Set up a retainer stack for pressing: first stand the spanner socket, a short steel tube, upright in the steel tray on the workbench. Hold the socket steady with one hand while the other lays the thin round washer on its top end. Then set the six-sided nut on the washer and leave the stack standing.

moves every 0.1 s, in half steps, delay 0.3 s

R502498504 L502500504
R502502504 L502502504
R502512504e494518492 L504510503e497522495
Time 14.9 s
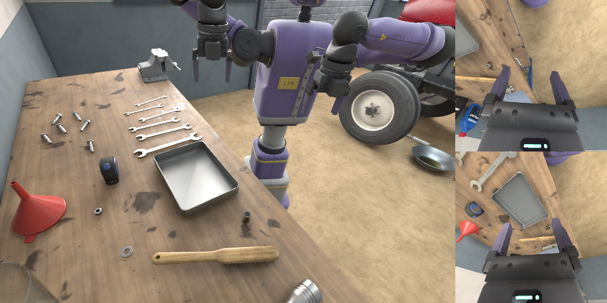C540 R491557390500600500600500507068e466513441 L558567372500600500600500507068e613528381

R501524502e492536489 L503524501e498542492
R503534501e492548489 L503536501e497552490
R503542501e493552490 L501544502e497556490
R502550504e493554490 L502552504e497560490
R502546504e494550492 L502546504e498556492
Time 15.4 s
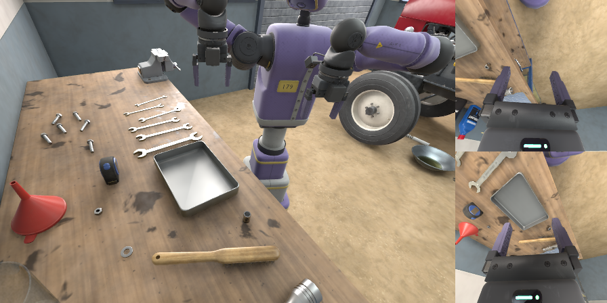C540 R491562390500600500600500507068e465520440 L558573372500600500600500507068e613535380

R502540504e496544493 L502540504e498550492
R502534504e499540494 L502534504e497544495
R502536504e498542492 L502536504e497544495
R502536504e498542492 L503536501e498544492
R502534504e499540494 L503534501e499542494
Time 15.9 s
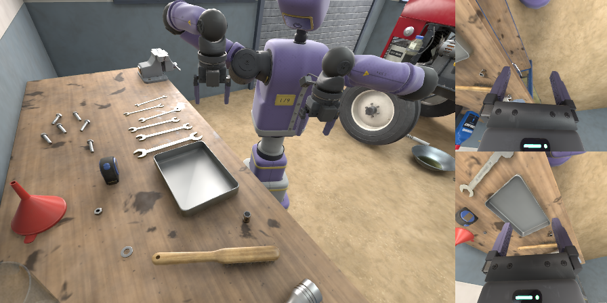C540 R491575390500600500600500507068e464533439 L558585372500600500600500507068e613549378

R502536504e499540494 L502536504e498544492
R502536504e498540492 L502536504e496544493
R502532504e498538492 L502534504e496540493
R501530502e501536493 L502532504e497538495
R501536502e501540493 L502534504e498542492
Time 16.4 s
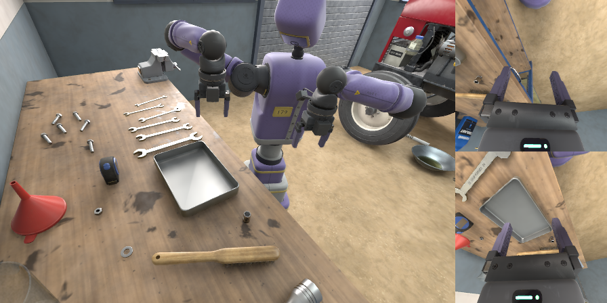C540 R491585390500600500600500507068e463544439 L558596372500600500600500507068e613561376

R502538504e499544494 L502538504e498546492
R502536504e499542494 L501538502e498546492
R502534504e499540494 L501536502e498544492
R502532504e500538496 L502532504e498540492
R502524504e502536495 L502522504e496536493
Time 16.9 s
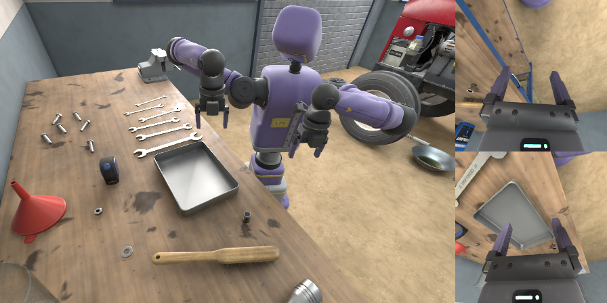C540 R491595390500600500600500507068e463556439 L558606372500600500600500507068e612573374

R500512504e502526495 L502510504e495524496
hold
R502500504
hold
hold
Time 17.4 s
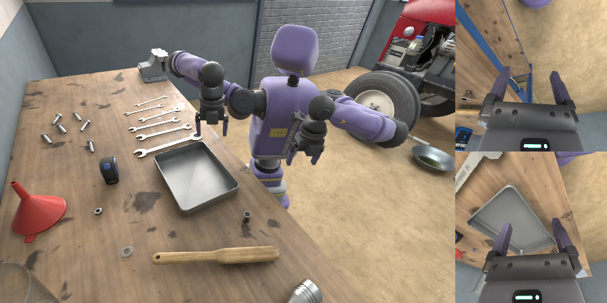C540 R490600390500600500600500507068e464564439 L558611372500600500600500507068e612580373

hold
R508498489498494501500
R515498472496486500490
R525502449493478499500
R534504431492474497484
R538508417492470497500
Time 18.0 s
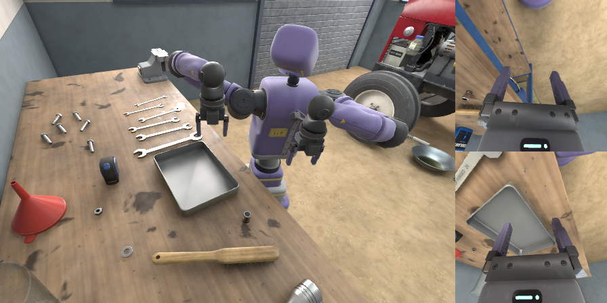C540 R492600388500600499599500510068e463563435 L558611372500600500600500507068e612580373

R540512412489468497495
R540518409489468497500
R539520407489468497496
R539522407488470495500
R539524407490470494500
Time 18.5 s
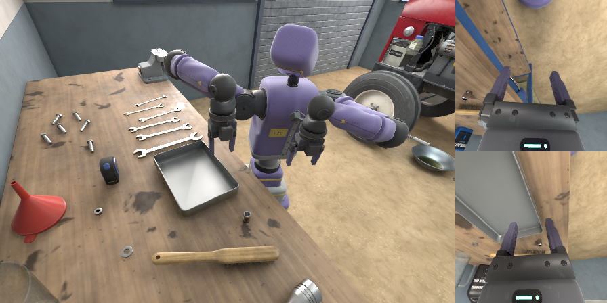C540 R500603367503600493593500536047e468555414 L558611372500600500600500507068e612580373

R536524413491472496500
R533524422491474496497
R527518439493478495500
R518514457494484497500e516524458
R509508475495490498500e508522471
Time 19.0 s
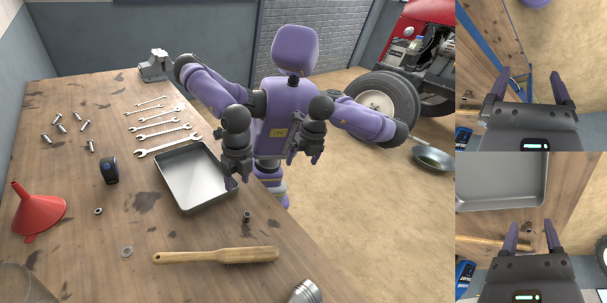C540 R510610342510599488580500560040e478554394 L558611372500600500600500507068e612580373

R505502488e502516483
hold
hold
hold
hold
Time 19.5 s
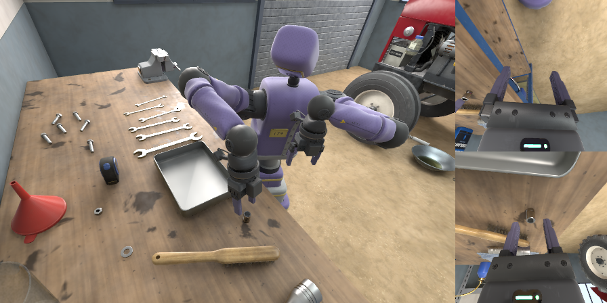C540 R513613332513598486573500569040e479558388 L558611372500600500600500507068e612580373

hold
R503498505
hold
R503498505
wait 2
R504506500
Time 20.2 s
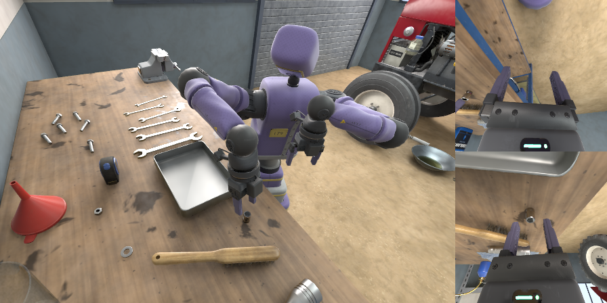C540 R514612333513598486573500568040e479558388 L558611372500600500600500507068e612580373

R507514496
R508522494
R509528495
R505526497e501522481
R503518501e495524487
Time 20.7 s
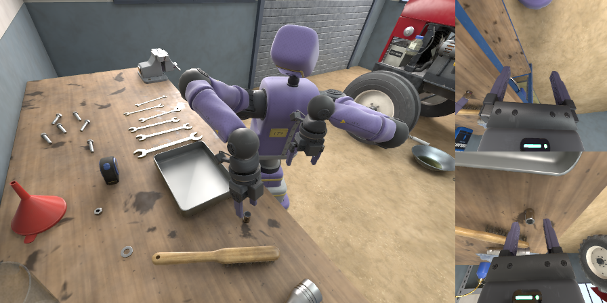C540 R515616331513598486573500568040e480559387 L558611372500600500600500507068e612580373

R501510502e500514491
R502504504
hold
R502500504
R502500504500500500460
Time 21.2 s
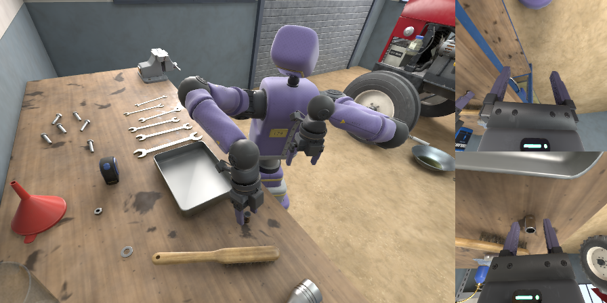C540 R515620331513598486573500568040e480562385 L558611372500600500600500507068e612580373

hold
hold
hold
hold
hold
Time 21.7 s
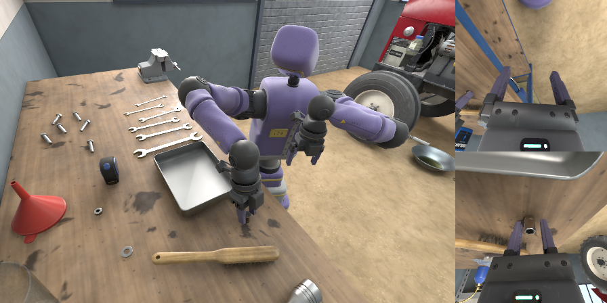C540 R515621331513598486573500568019e480562385 L558611372500600500600500507068e612580373

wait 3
R501496502
R501490502
R500480504
R497470508
R497462511
R495460512
R496472509
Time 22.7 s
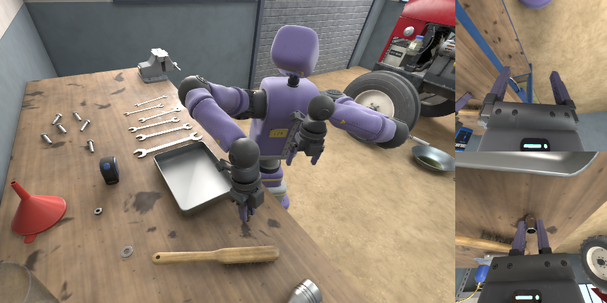C540 R515618331513598486573500568018e479561386 L558611372500600500600500507068e612580373

R498484505
hold
R502496504
hold
hold
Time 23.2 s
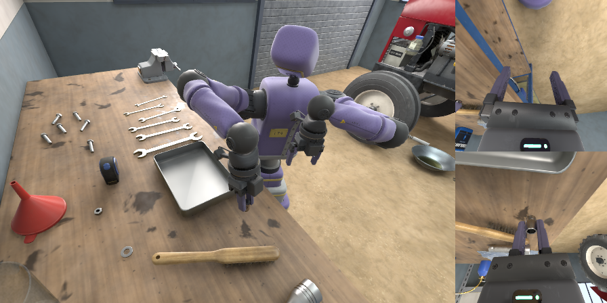C540 R514611332513598486573500568018e479559388 L558611372500600500600500507068e612580373

hold
R487494509500498500500 L495496503503494501500
R471486518500496500500 L486494503510486502494e491490500
R450482530500496500500 L471488504515476503500e483472502
R434484541500494500500 L461484502519466506489e475478500
R420492551500492500500 L452482498524460508500e466494495
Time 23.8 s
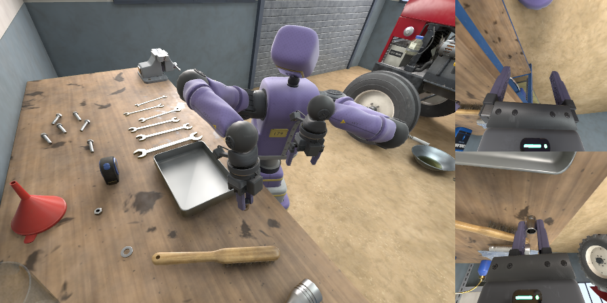C540 R512610333514598486572500569018e476559390 L557611372500600502599500510068e610579373

R418502559501492502500 L449482493525456509496
R424516562501494502500 L448484487524454512500
R434526559501494502500 L449486484524454515496
R451536548501494502500 L449488479523454517500
R468538537 L449490475522454520496
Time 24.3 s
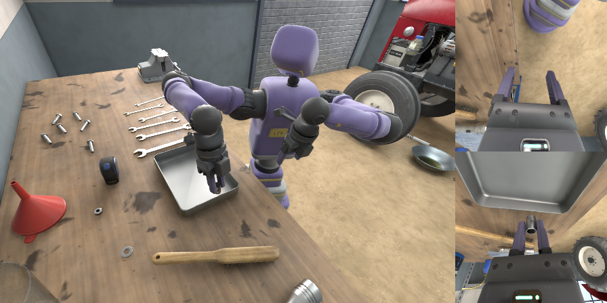C540 R491608346515598486568500574018e461571406 L545606371490597522590500544053e602576372

R483534523 L451492471518454522500
R493528513501498502500 L453494466517454523497
R499518507 L454496463516454526500
R500508504 L455496461512452528500
R502502504 L460498458510452528500
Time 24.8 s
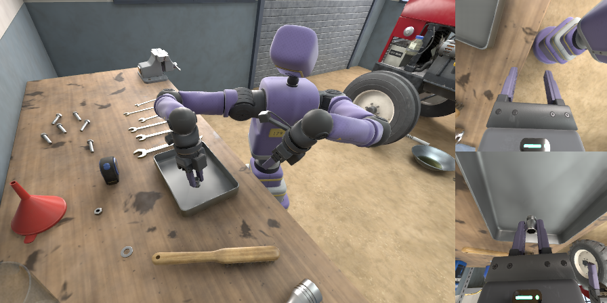C540 R481618355515598487565500576018e456586413 L530604363462587531562500578042e597580371

R502500504500500500514 L464498453508454528496
R502500504 L471500452505458527500
L476502454504462525500e504516498
L482502462501468520500
L490500472499476516500
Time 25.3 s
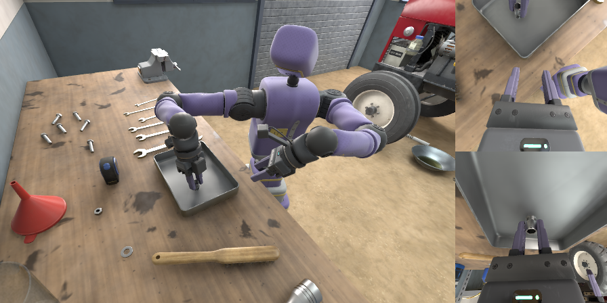C540 R481620355515598487565500576027e456587413 L517603350429569515520500598038e598586370

L497500481498484510500
L500500491498492505500
hold
hold
hold
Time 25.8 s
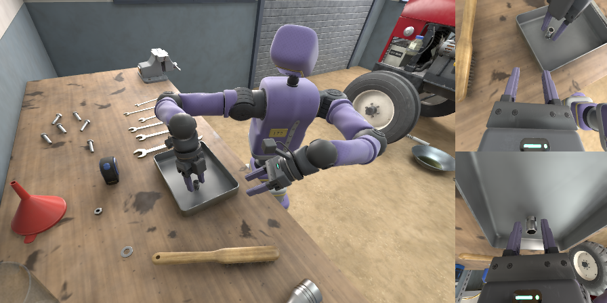C540 R481620355515598487565500576032e456587413 L514604342420559501501500600038e600588370

hold
hold
L505496506
hold
L503498505
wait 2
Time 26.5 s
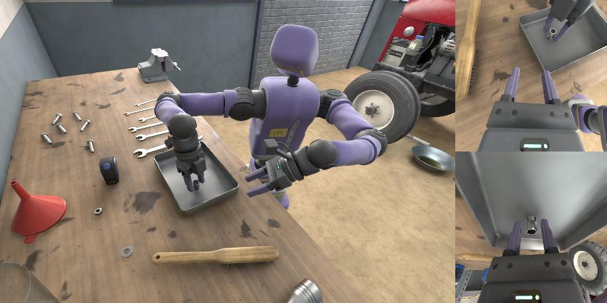C540 R481620355515598487565500576032e456587413 L514604342419559500500500600038e600588370

R500488504
R497476504500502500500
R495466498499506498500
R488460490498512496503
R475460470494522497500
R467466450490532494504
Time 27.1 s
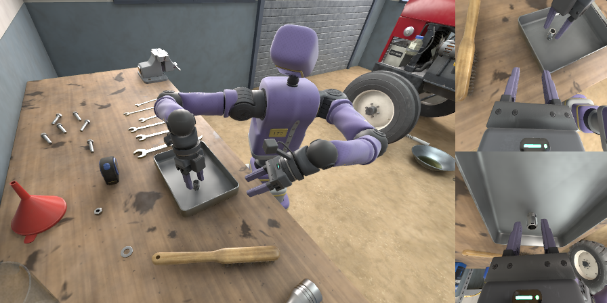C540 R480616355516598487566500575032e457585413 L514604342419559500500500600038e600588370

R457476435489538492500 L500500504
R448484426487542493500 L497500506
R443492421486544494500 L484504513
R440498421486544494503 L470508520
R440504423485542497500 L454512529
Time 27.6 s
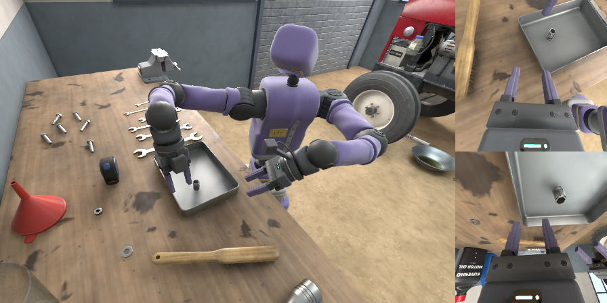C540 R469608340516595475586499552036e460574408 L513604342419559500500500600038e600588370

R441510425483540498500 L441516533
R445518434486538498500 L435518536
R452522444487534500500 L436520538
R466520461489524501500 L442518535
R478516480494516501500 L449514531
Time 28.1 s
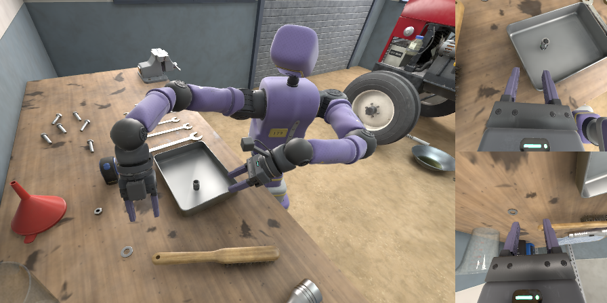C540 R453610318508591458599499516039e468571392 L499608349419559500500500600038e590588370

R492510493 L465508523
R500504500498504501500 L481504515
L494502510501498502500
R505500509 L501500506
hold
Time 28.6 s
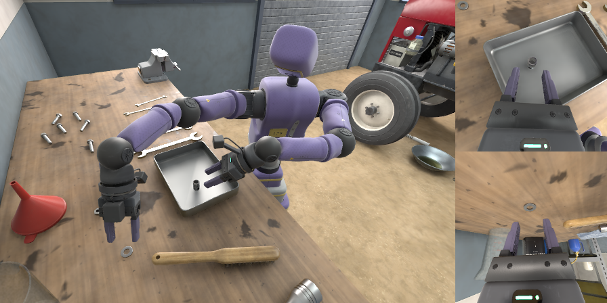C540 R446614311502588453600499502039e474576383 L487612356419559500500500600038e579589372

hold
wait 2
R507506505498500501500 L497504504
R507514501 L493512504498500501493
R506524499 L488520504
R508530498 L484526504499500498500
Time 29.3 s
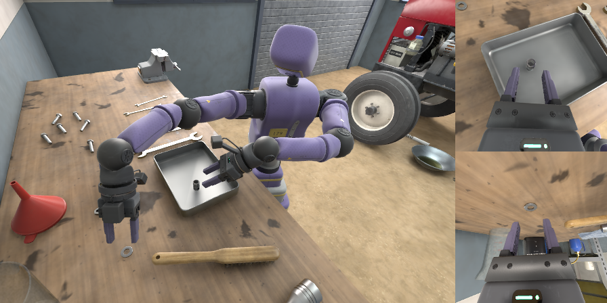C540 R446614311501588453600500502039e474576383 L486612356419559500500500600038e578590373

R509526500 L486524503
R507520505 L490520503
R508512507 L496514505
R507506510 L498506505
L502502504
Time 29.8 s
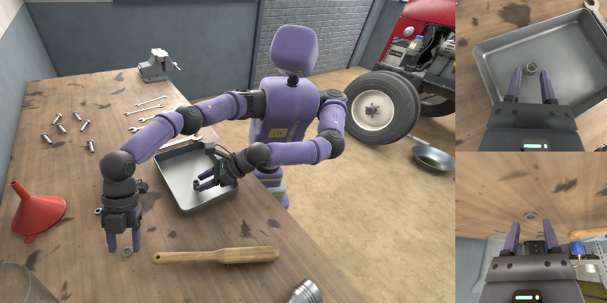C540 R446622308501588452600500502039e475581381 L481619356419559500500500600031e574593374

hold
hold
R507500510501500502461 L503498505500500500469
hold
hold
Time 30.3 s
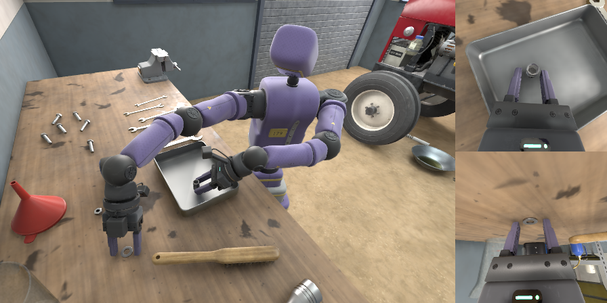C540 R447623308501588452600500502039e475581381 L481620356419559500500500600031e573594375

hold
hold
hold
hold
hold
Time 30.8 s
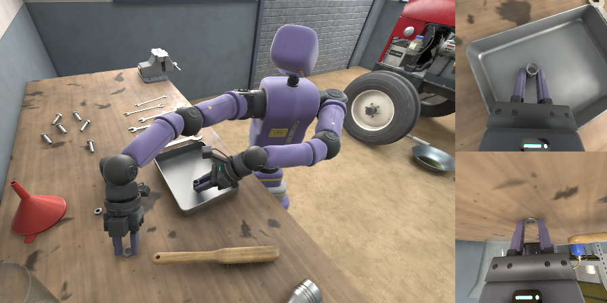C540 R447623309501588452600500502023e475581381 L481620356419559500500500600017e572594375

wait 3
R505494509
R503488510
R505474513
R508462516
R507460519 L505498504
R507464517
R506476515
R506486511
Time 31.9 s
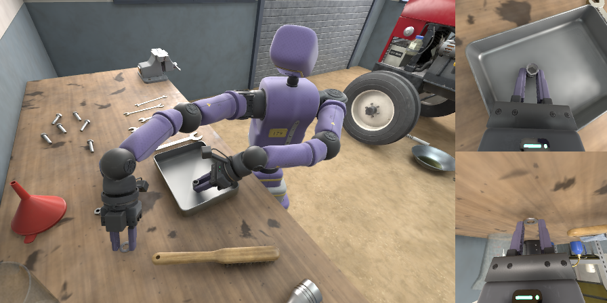C540 R447617310501588452600500502024e474577383 L481620356419559500500500600017e573594375

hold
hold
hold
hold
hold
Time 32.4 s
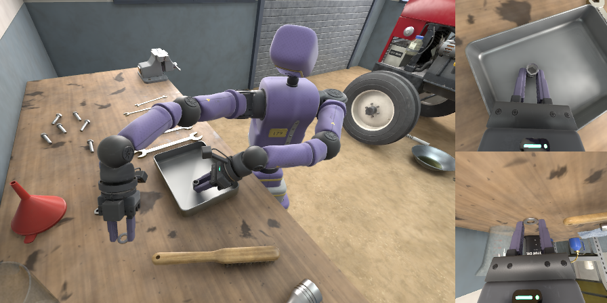C540 R447612311501588453600500502024e474575384 L481620356419559500500500600017e573594375

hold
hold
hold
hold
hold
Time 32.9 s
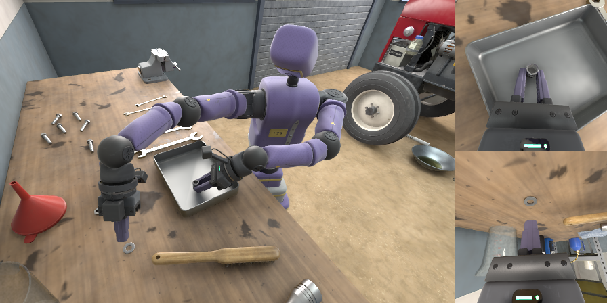C540 R447612311501588453600500502000e474575384 L481620356419559500500500600017e573594375

R506498508500500500540
hold
R507502510
R508508511
R508516511
R509524509
R507530505
R506532503
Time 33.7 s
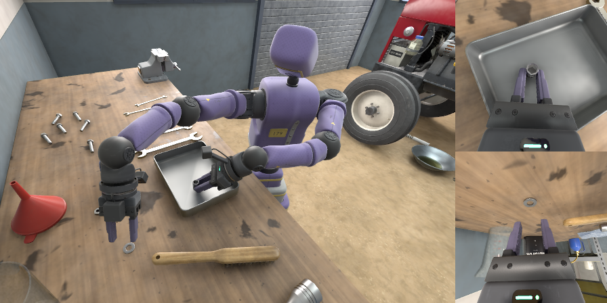C540 R447614311501588453600500502040e472575385 L481620356419559500500500600017e573594375

R506526503
R507518505
R505508506
R505502506
hold
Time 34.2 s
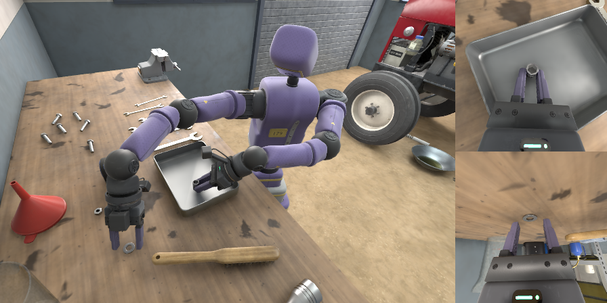C540 R447622311501588453600500502040e471578385 L481620356419559500500500600017e573594375

R504500507500500500500
hold
R505500506500500500460
hold
hold
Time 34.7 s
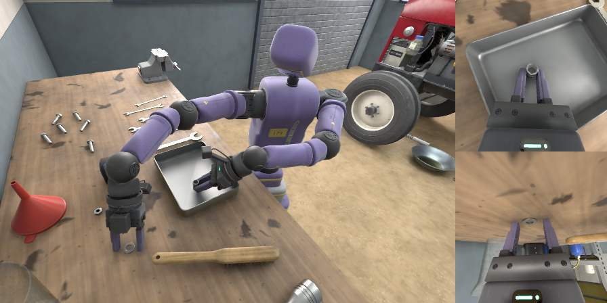C540 R447623311501588452600500502040e472579385 L481620356419559500500500600017e573594375

hold
hold
R506500508
hold
hold
hold
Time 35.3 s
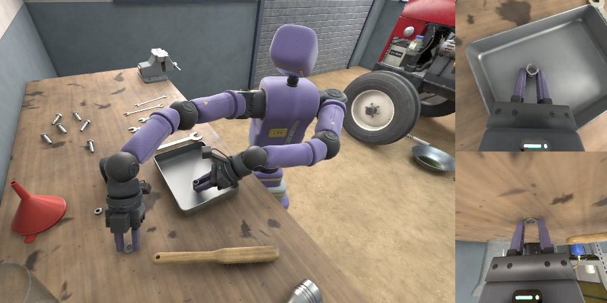C540 R447623311501588452600500502023e471579385 L481620356419559500500500600017e573594375

R506496508
R506490508
R506474511
R506462515
R505460518
R505462518
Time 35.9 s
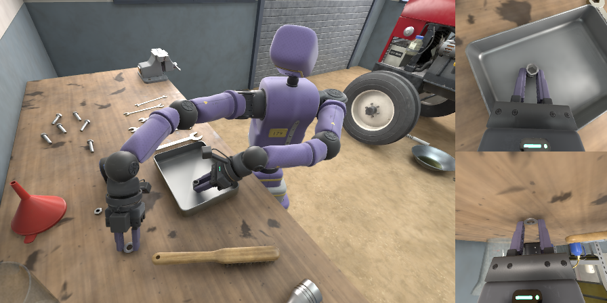C540 R447619311501588452600500502023e471577385 L481620356419559500500500600017e573594375

R505474513
R506486511
hold
hold
hold
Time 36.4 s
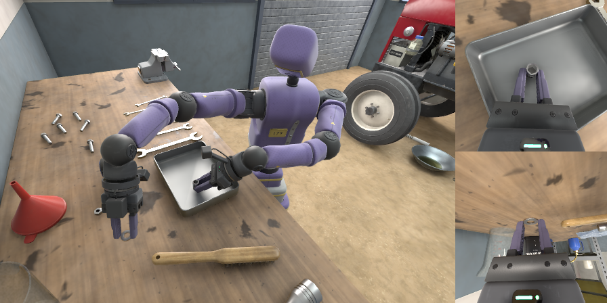C540 R447613313501588452600500502023e471574388 L481620356419559500500500600017e573594375

hold
hold
R507498510
hold
R506498508
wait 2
R515494510499492503500
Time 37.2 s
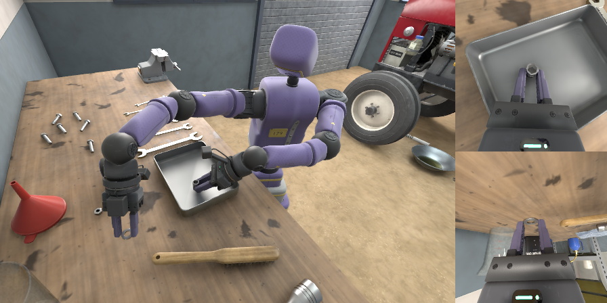C540 R448613314501588453600500502023e470573389 L481620356419559500500500600017e573594375

R525490518499482503500
R536482531500470500500
R545478539502460499500
R553474549500452500500
R557472558500448500500
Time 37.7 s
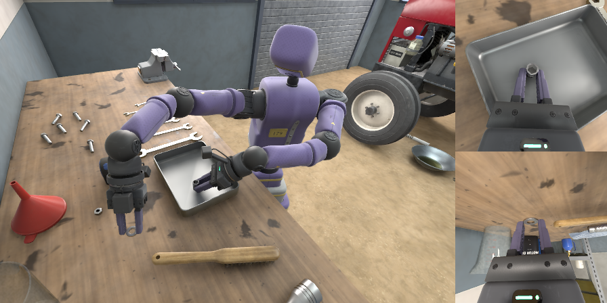C540 R452611316507588453599501515023e467572393 L481620356419559500500500600017e573594375

R557472565502444499500
R552474570502444499500
R549480576502444499500
R546488580502444499500
R539496579502446499500
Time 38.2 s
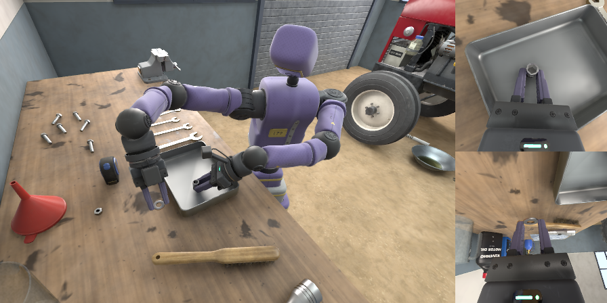C540 R466604331527588461580501560023e461574404 L481620356419559500500500600017e573594375

R533506575502450499500
R524516568502456499500
R517522559502464499500
R510522545502474499500
R506520533502482499500
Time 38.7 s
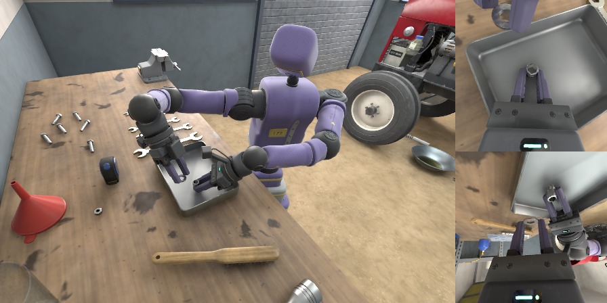C540 R475604350542588478544501590023e457584413 L481620356419559500500500600017e573594375

R504514521502488499500
R502506512
R502502508501498502500
hold
hold
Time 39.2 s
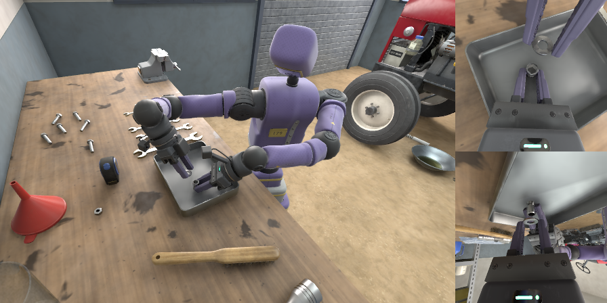C540 R476609357546588485530500595023e456591415 L481620356419559500500500600017e573594375

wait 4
R501498502
R500498500
hold
hold
hold
R508502503
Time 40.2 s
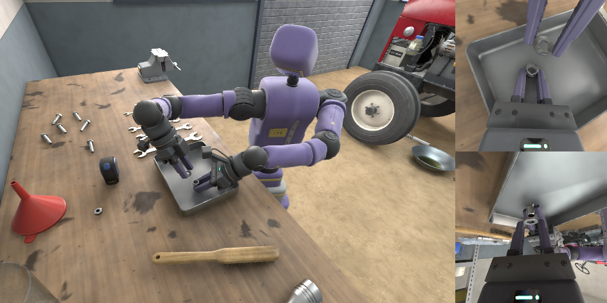C540 R476609357545588486529500596023e456590415 L481620356419559500500500600017e573594375

R515506499
R521512496
R525516496
R523514497
R517514498
R509510500
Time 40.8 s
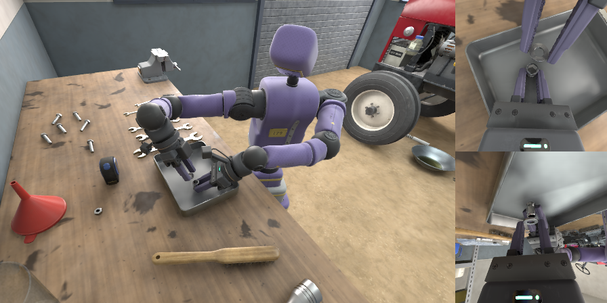C540 R479611356545588486529500596023e456590415 L481620356419559500500500600017e573594375

R504506503
hold
R502500504500500500510
R502500504500500500509
hold
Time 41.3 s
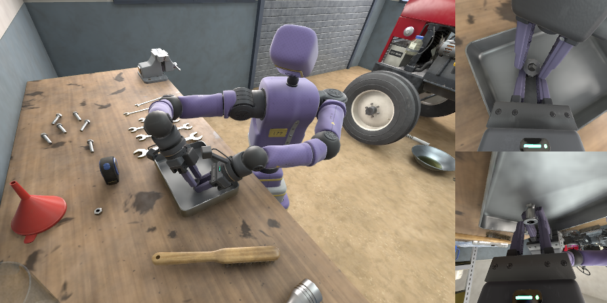C540 R481615355545588486529500596023e456591415 L481620356419559500500500600017e573594375

hold
hold
hold
R500494504
R495488507
R486480507
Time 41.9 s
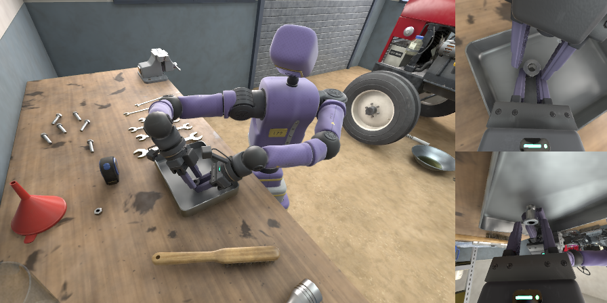C540 R481615355545588486529500596032e456591415 L481620356419559500500500600017e573594375

R476474506500504500500
R473468496500512500500
R473466483501520502500
R474470464501532502500
R476474449501544502500 L505498504500500500517
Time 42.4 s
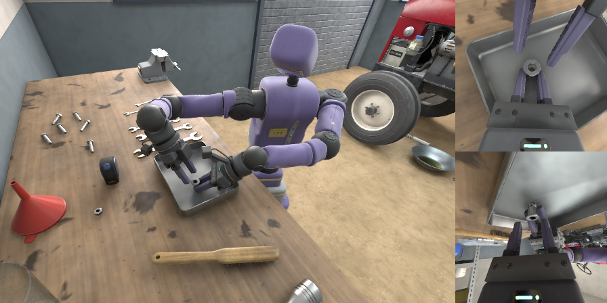C540 R475608354544588483535500594032e456589415 L481620356419559500500500600017e573594375

R474478446499550503500
R470484448500554504500
R463492451502556504500 L503498505
R457498457501556502500
R455504465501556502500
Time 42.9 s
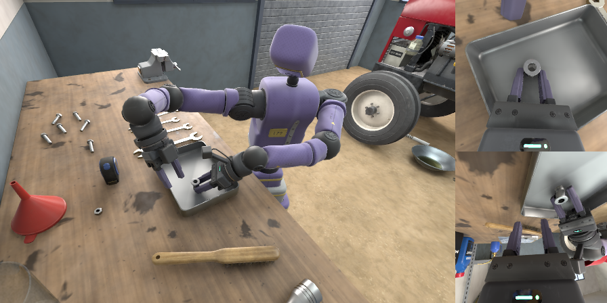C540 R468603341533589469568500573032e459578410 L481620356419559500500500600034e573594375

R451508471501556502500 L505494504
R448512478501554502500 L511488503
R443514482501554502500 L516482505
R441516490502556504500 L522472504
R438520498502556504500 L529462503
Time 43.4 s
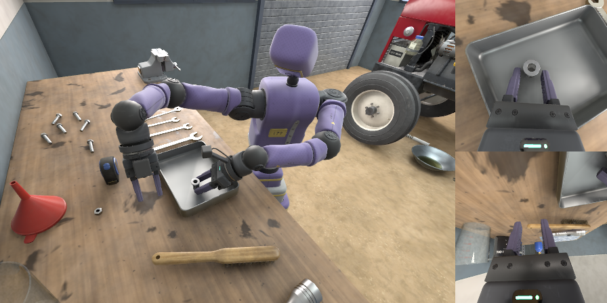C540 R454605331514590459595499530032e461573405 L481619356419559500500500600034e573593374

R436520507501556502500 L537454501
R433522515502554499500 L542446498
R436520524502550499500 L547440496
R440518531503546501500 L553434493
R450514533503538501500 L553434493
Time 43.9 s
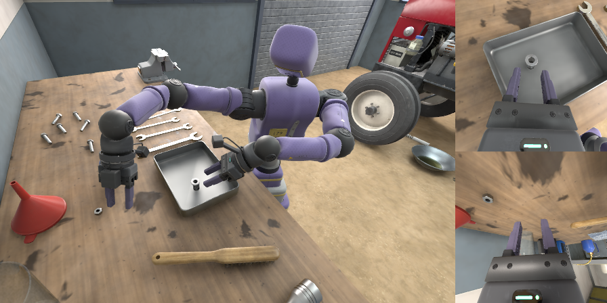C540 R434611330490591460597499474032e463572401 L491607355419559500500500600034e582588372

R464510530501528502500 L548440493501502502500
R479506525501518502500 L538456496
R489504517500510500500 L526470498
L513484500
L505494502
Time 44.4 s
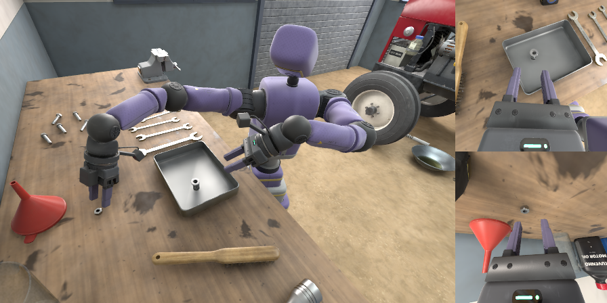C540 R423614336480592466586500449032e462574401 L503592352419559500500500600034e592582371

R504498507
hold
hold
hold
hold
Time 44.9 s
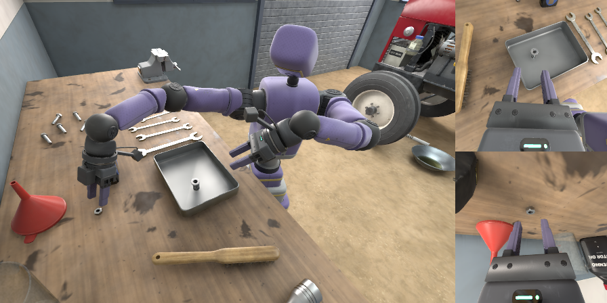C540 R422614337480592466586500448032e462574401 L503591352419559500500500600034e592581371

hold
R508496507
hold
R508498507
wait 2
R502504504
R500514500500502500500
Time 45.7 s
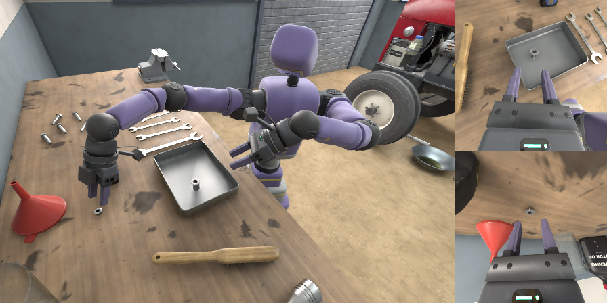C540 R423614337480592466586500448032e462574402 L503591352419559500500500600034e592581371

R498522496
R498526496
R501524497
R503518501
R505510504
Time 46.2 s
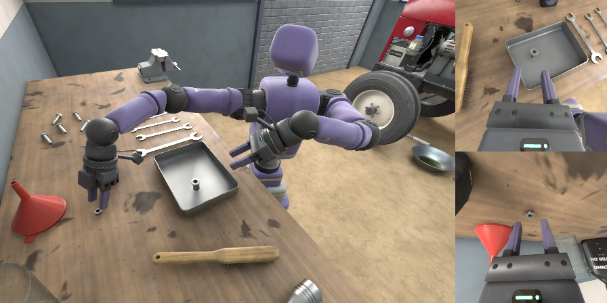C540 R421618335479592466585500448032e463576399 L503591352419559500500500600034e592581371

R505504506
hold
hold
R505498506500502500468
hold
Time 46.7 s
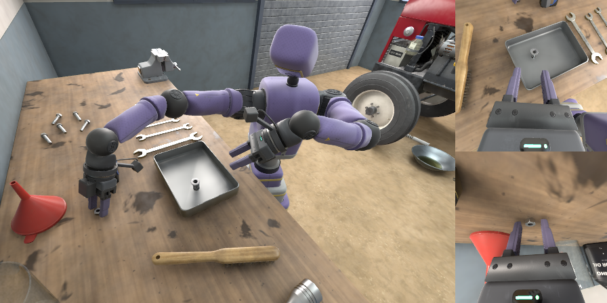C540 R421622334479592466585500448032e463577398 L503591352419559500500500600034e592581371

hold
hold
hold
hold
hold
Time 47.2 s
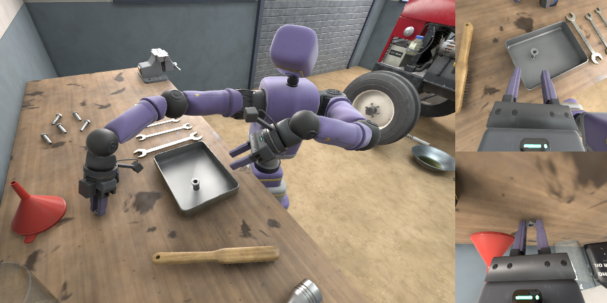C540 R421622334479592467585500447015e463577397 L503591352419559500500500600034e592581371

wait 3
R506496508
R506492508
R506486508
R507474510
R509464513
R510460515
R512464514
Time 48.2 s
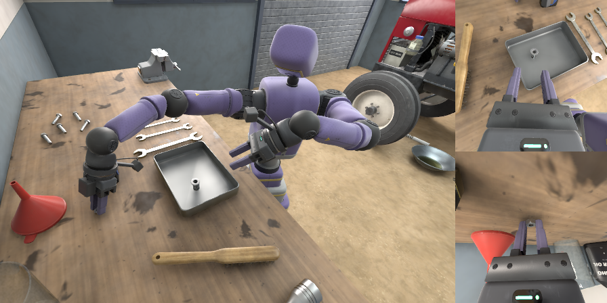C540 R421620335479592467585500447015e463576398 L503591352419559500500500600034e592581371

R511478512
R507490510
hold
hold
hold
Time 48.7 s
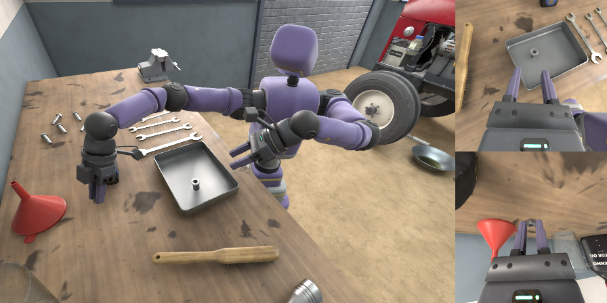C540 R422612337479592467585500447015e463573401 L503591352419559500500500600034e592581371

R521494505
R540492504
R565490507500498500500
R584486510500496500500e487508532
R598484519
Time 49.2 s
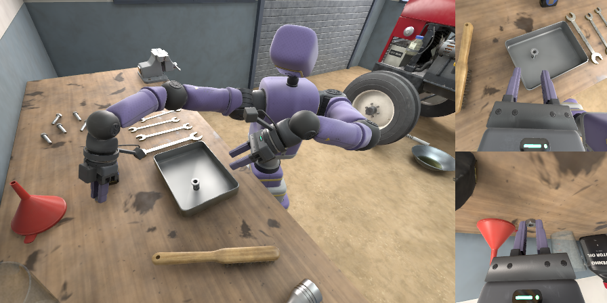C540 R426612336479592467585500447015e462573403 L503591352419559500500500600034e592581371

R604484527
R606486535502498499500
R604488540502496499500
R601490546501496497500
R596494554
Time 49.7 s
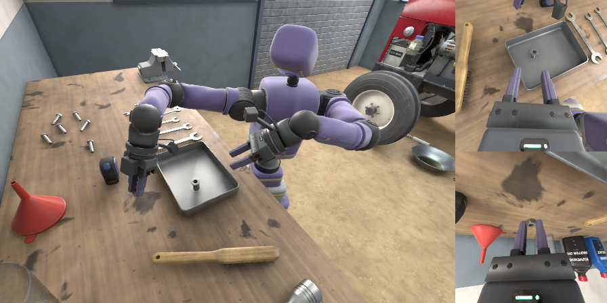C540 R452608341478591466586501448015e458577412 L503591352419559501500500600034e592581371

R588498556502498499500
R576502555502496499500
R561506552
R546506544
R531506533
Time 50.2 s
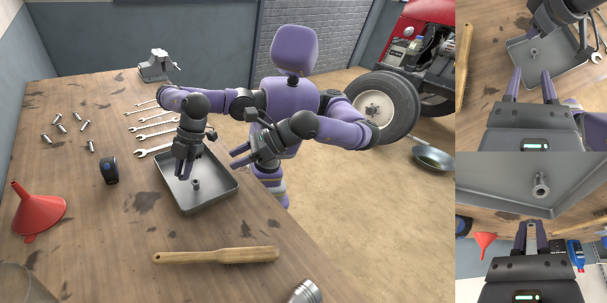C540 R478607355479591465587501451015e457581415 L503591352419559501500500600034e592581371

R519504524
R510502515
hold
R502500504
hold
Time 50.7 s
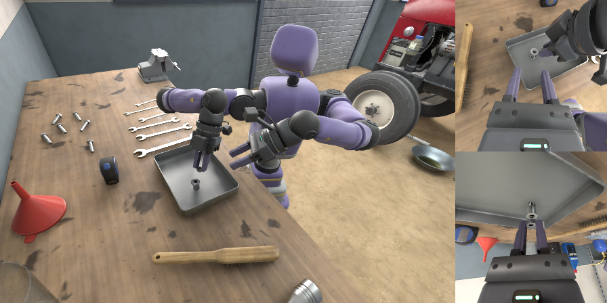C540 R484608361480592465587500451015e456584415 L503591352419559500500500600034e592581371

hold
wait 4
R499498503
R496498502
hold
hold
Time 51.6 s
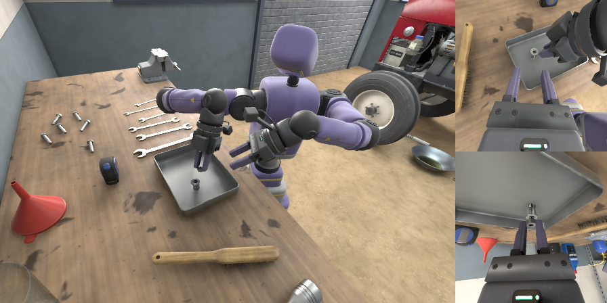C540 R483608361480592466587500451015e456584415 L503591352419559500500500600034e592581371

hold
R499502498
R495508491
R492512484
R490514481
R493516486
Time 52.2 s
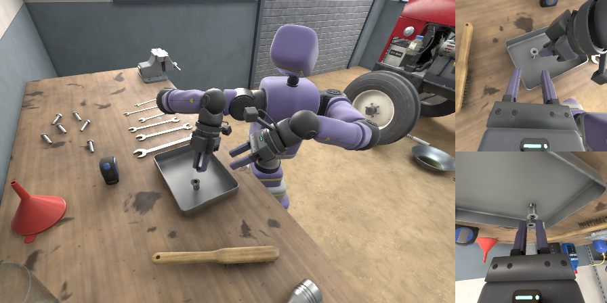C540 R483609360480592466587501451015e456584414 L503591352419559500500500600034e592581371

R495514491
R499510498
R501506502
hold
R500500504500500500513
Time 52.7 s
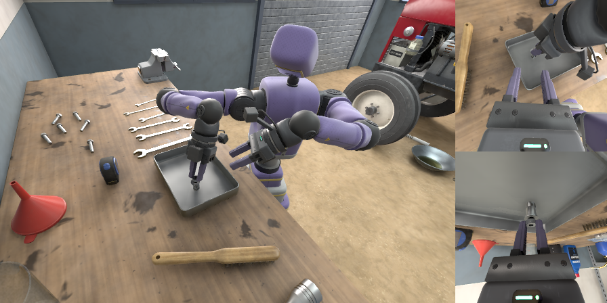C540 R480613355480592466587501451015e456584414 L503591352419559500500500600034e592581371

hold
hold
hold
hold
hold
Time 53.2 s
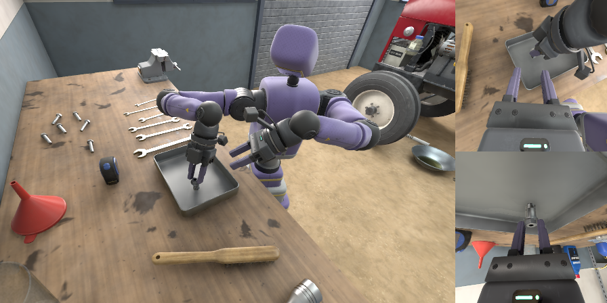C540 R480614355480592466587500451028e456585414 L503591352419559500500500600034e592581371

R503492505
R504484507
R506468512
R509450518
R512432523
R514420527
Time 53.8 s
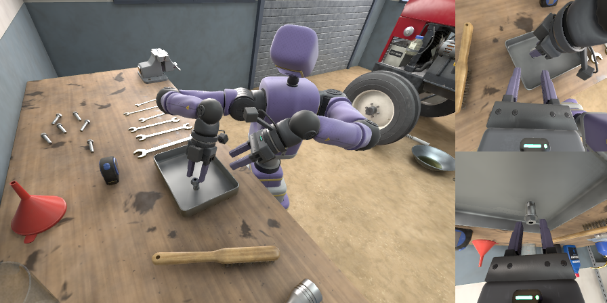C540 R481610356480592466587500451028e457582414 L503591352419559500500500600034e592581371

R515418528e514448509
R514424527 Le498496501
R510444519
R507464514
R505482509
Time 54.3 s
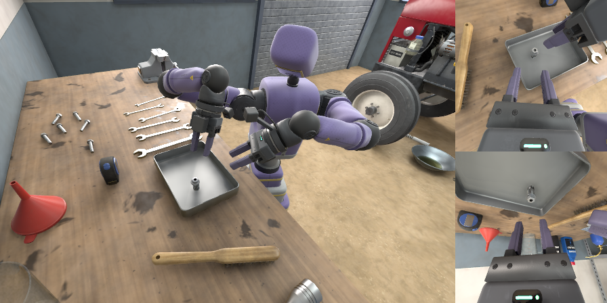C540 R484590362480592465587500451028e460568417 L503591352419559500500500600034e592580371

hold
hold
hold
hold
hold
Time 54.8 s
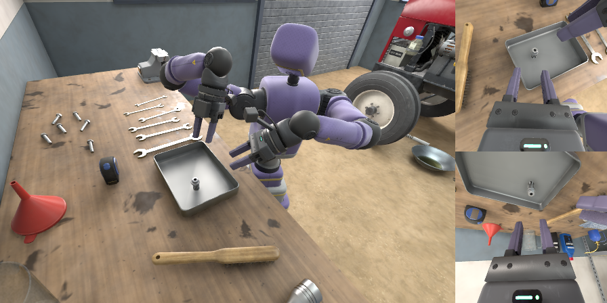C540 R485585364480592466587500451028e461565418 L503591352419559500500500600034e592580371

hold
hold
hold
hold
hold
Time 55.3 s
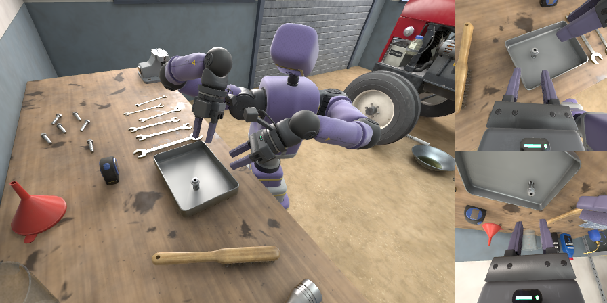C540 R485585364480592466587500451028e461565418 L503591352419559500500500600034e592580371

hold
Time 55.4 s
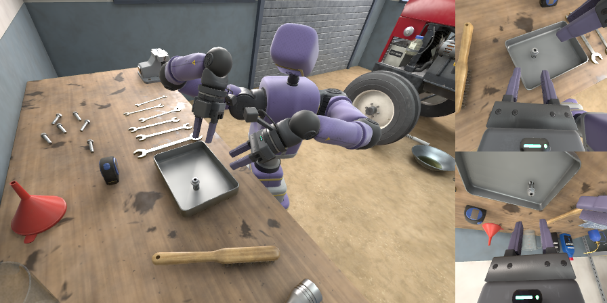C540 R485585364480592466587500451028e461565418 L503591352419559500500500600034e592580371

hold
hold
hold
hold
hold
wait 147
done
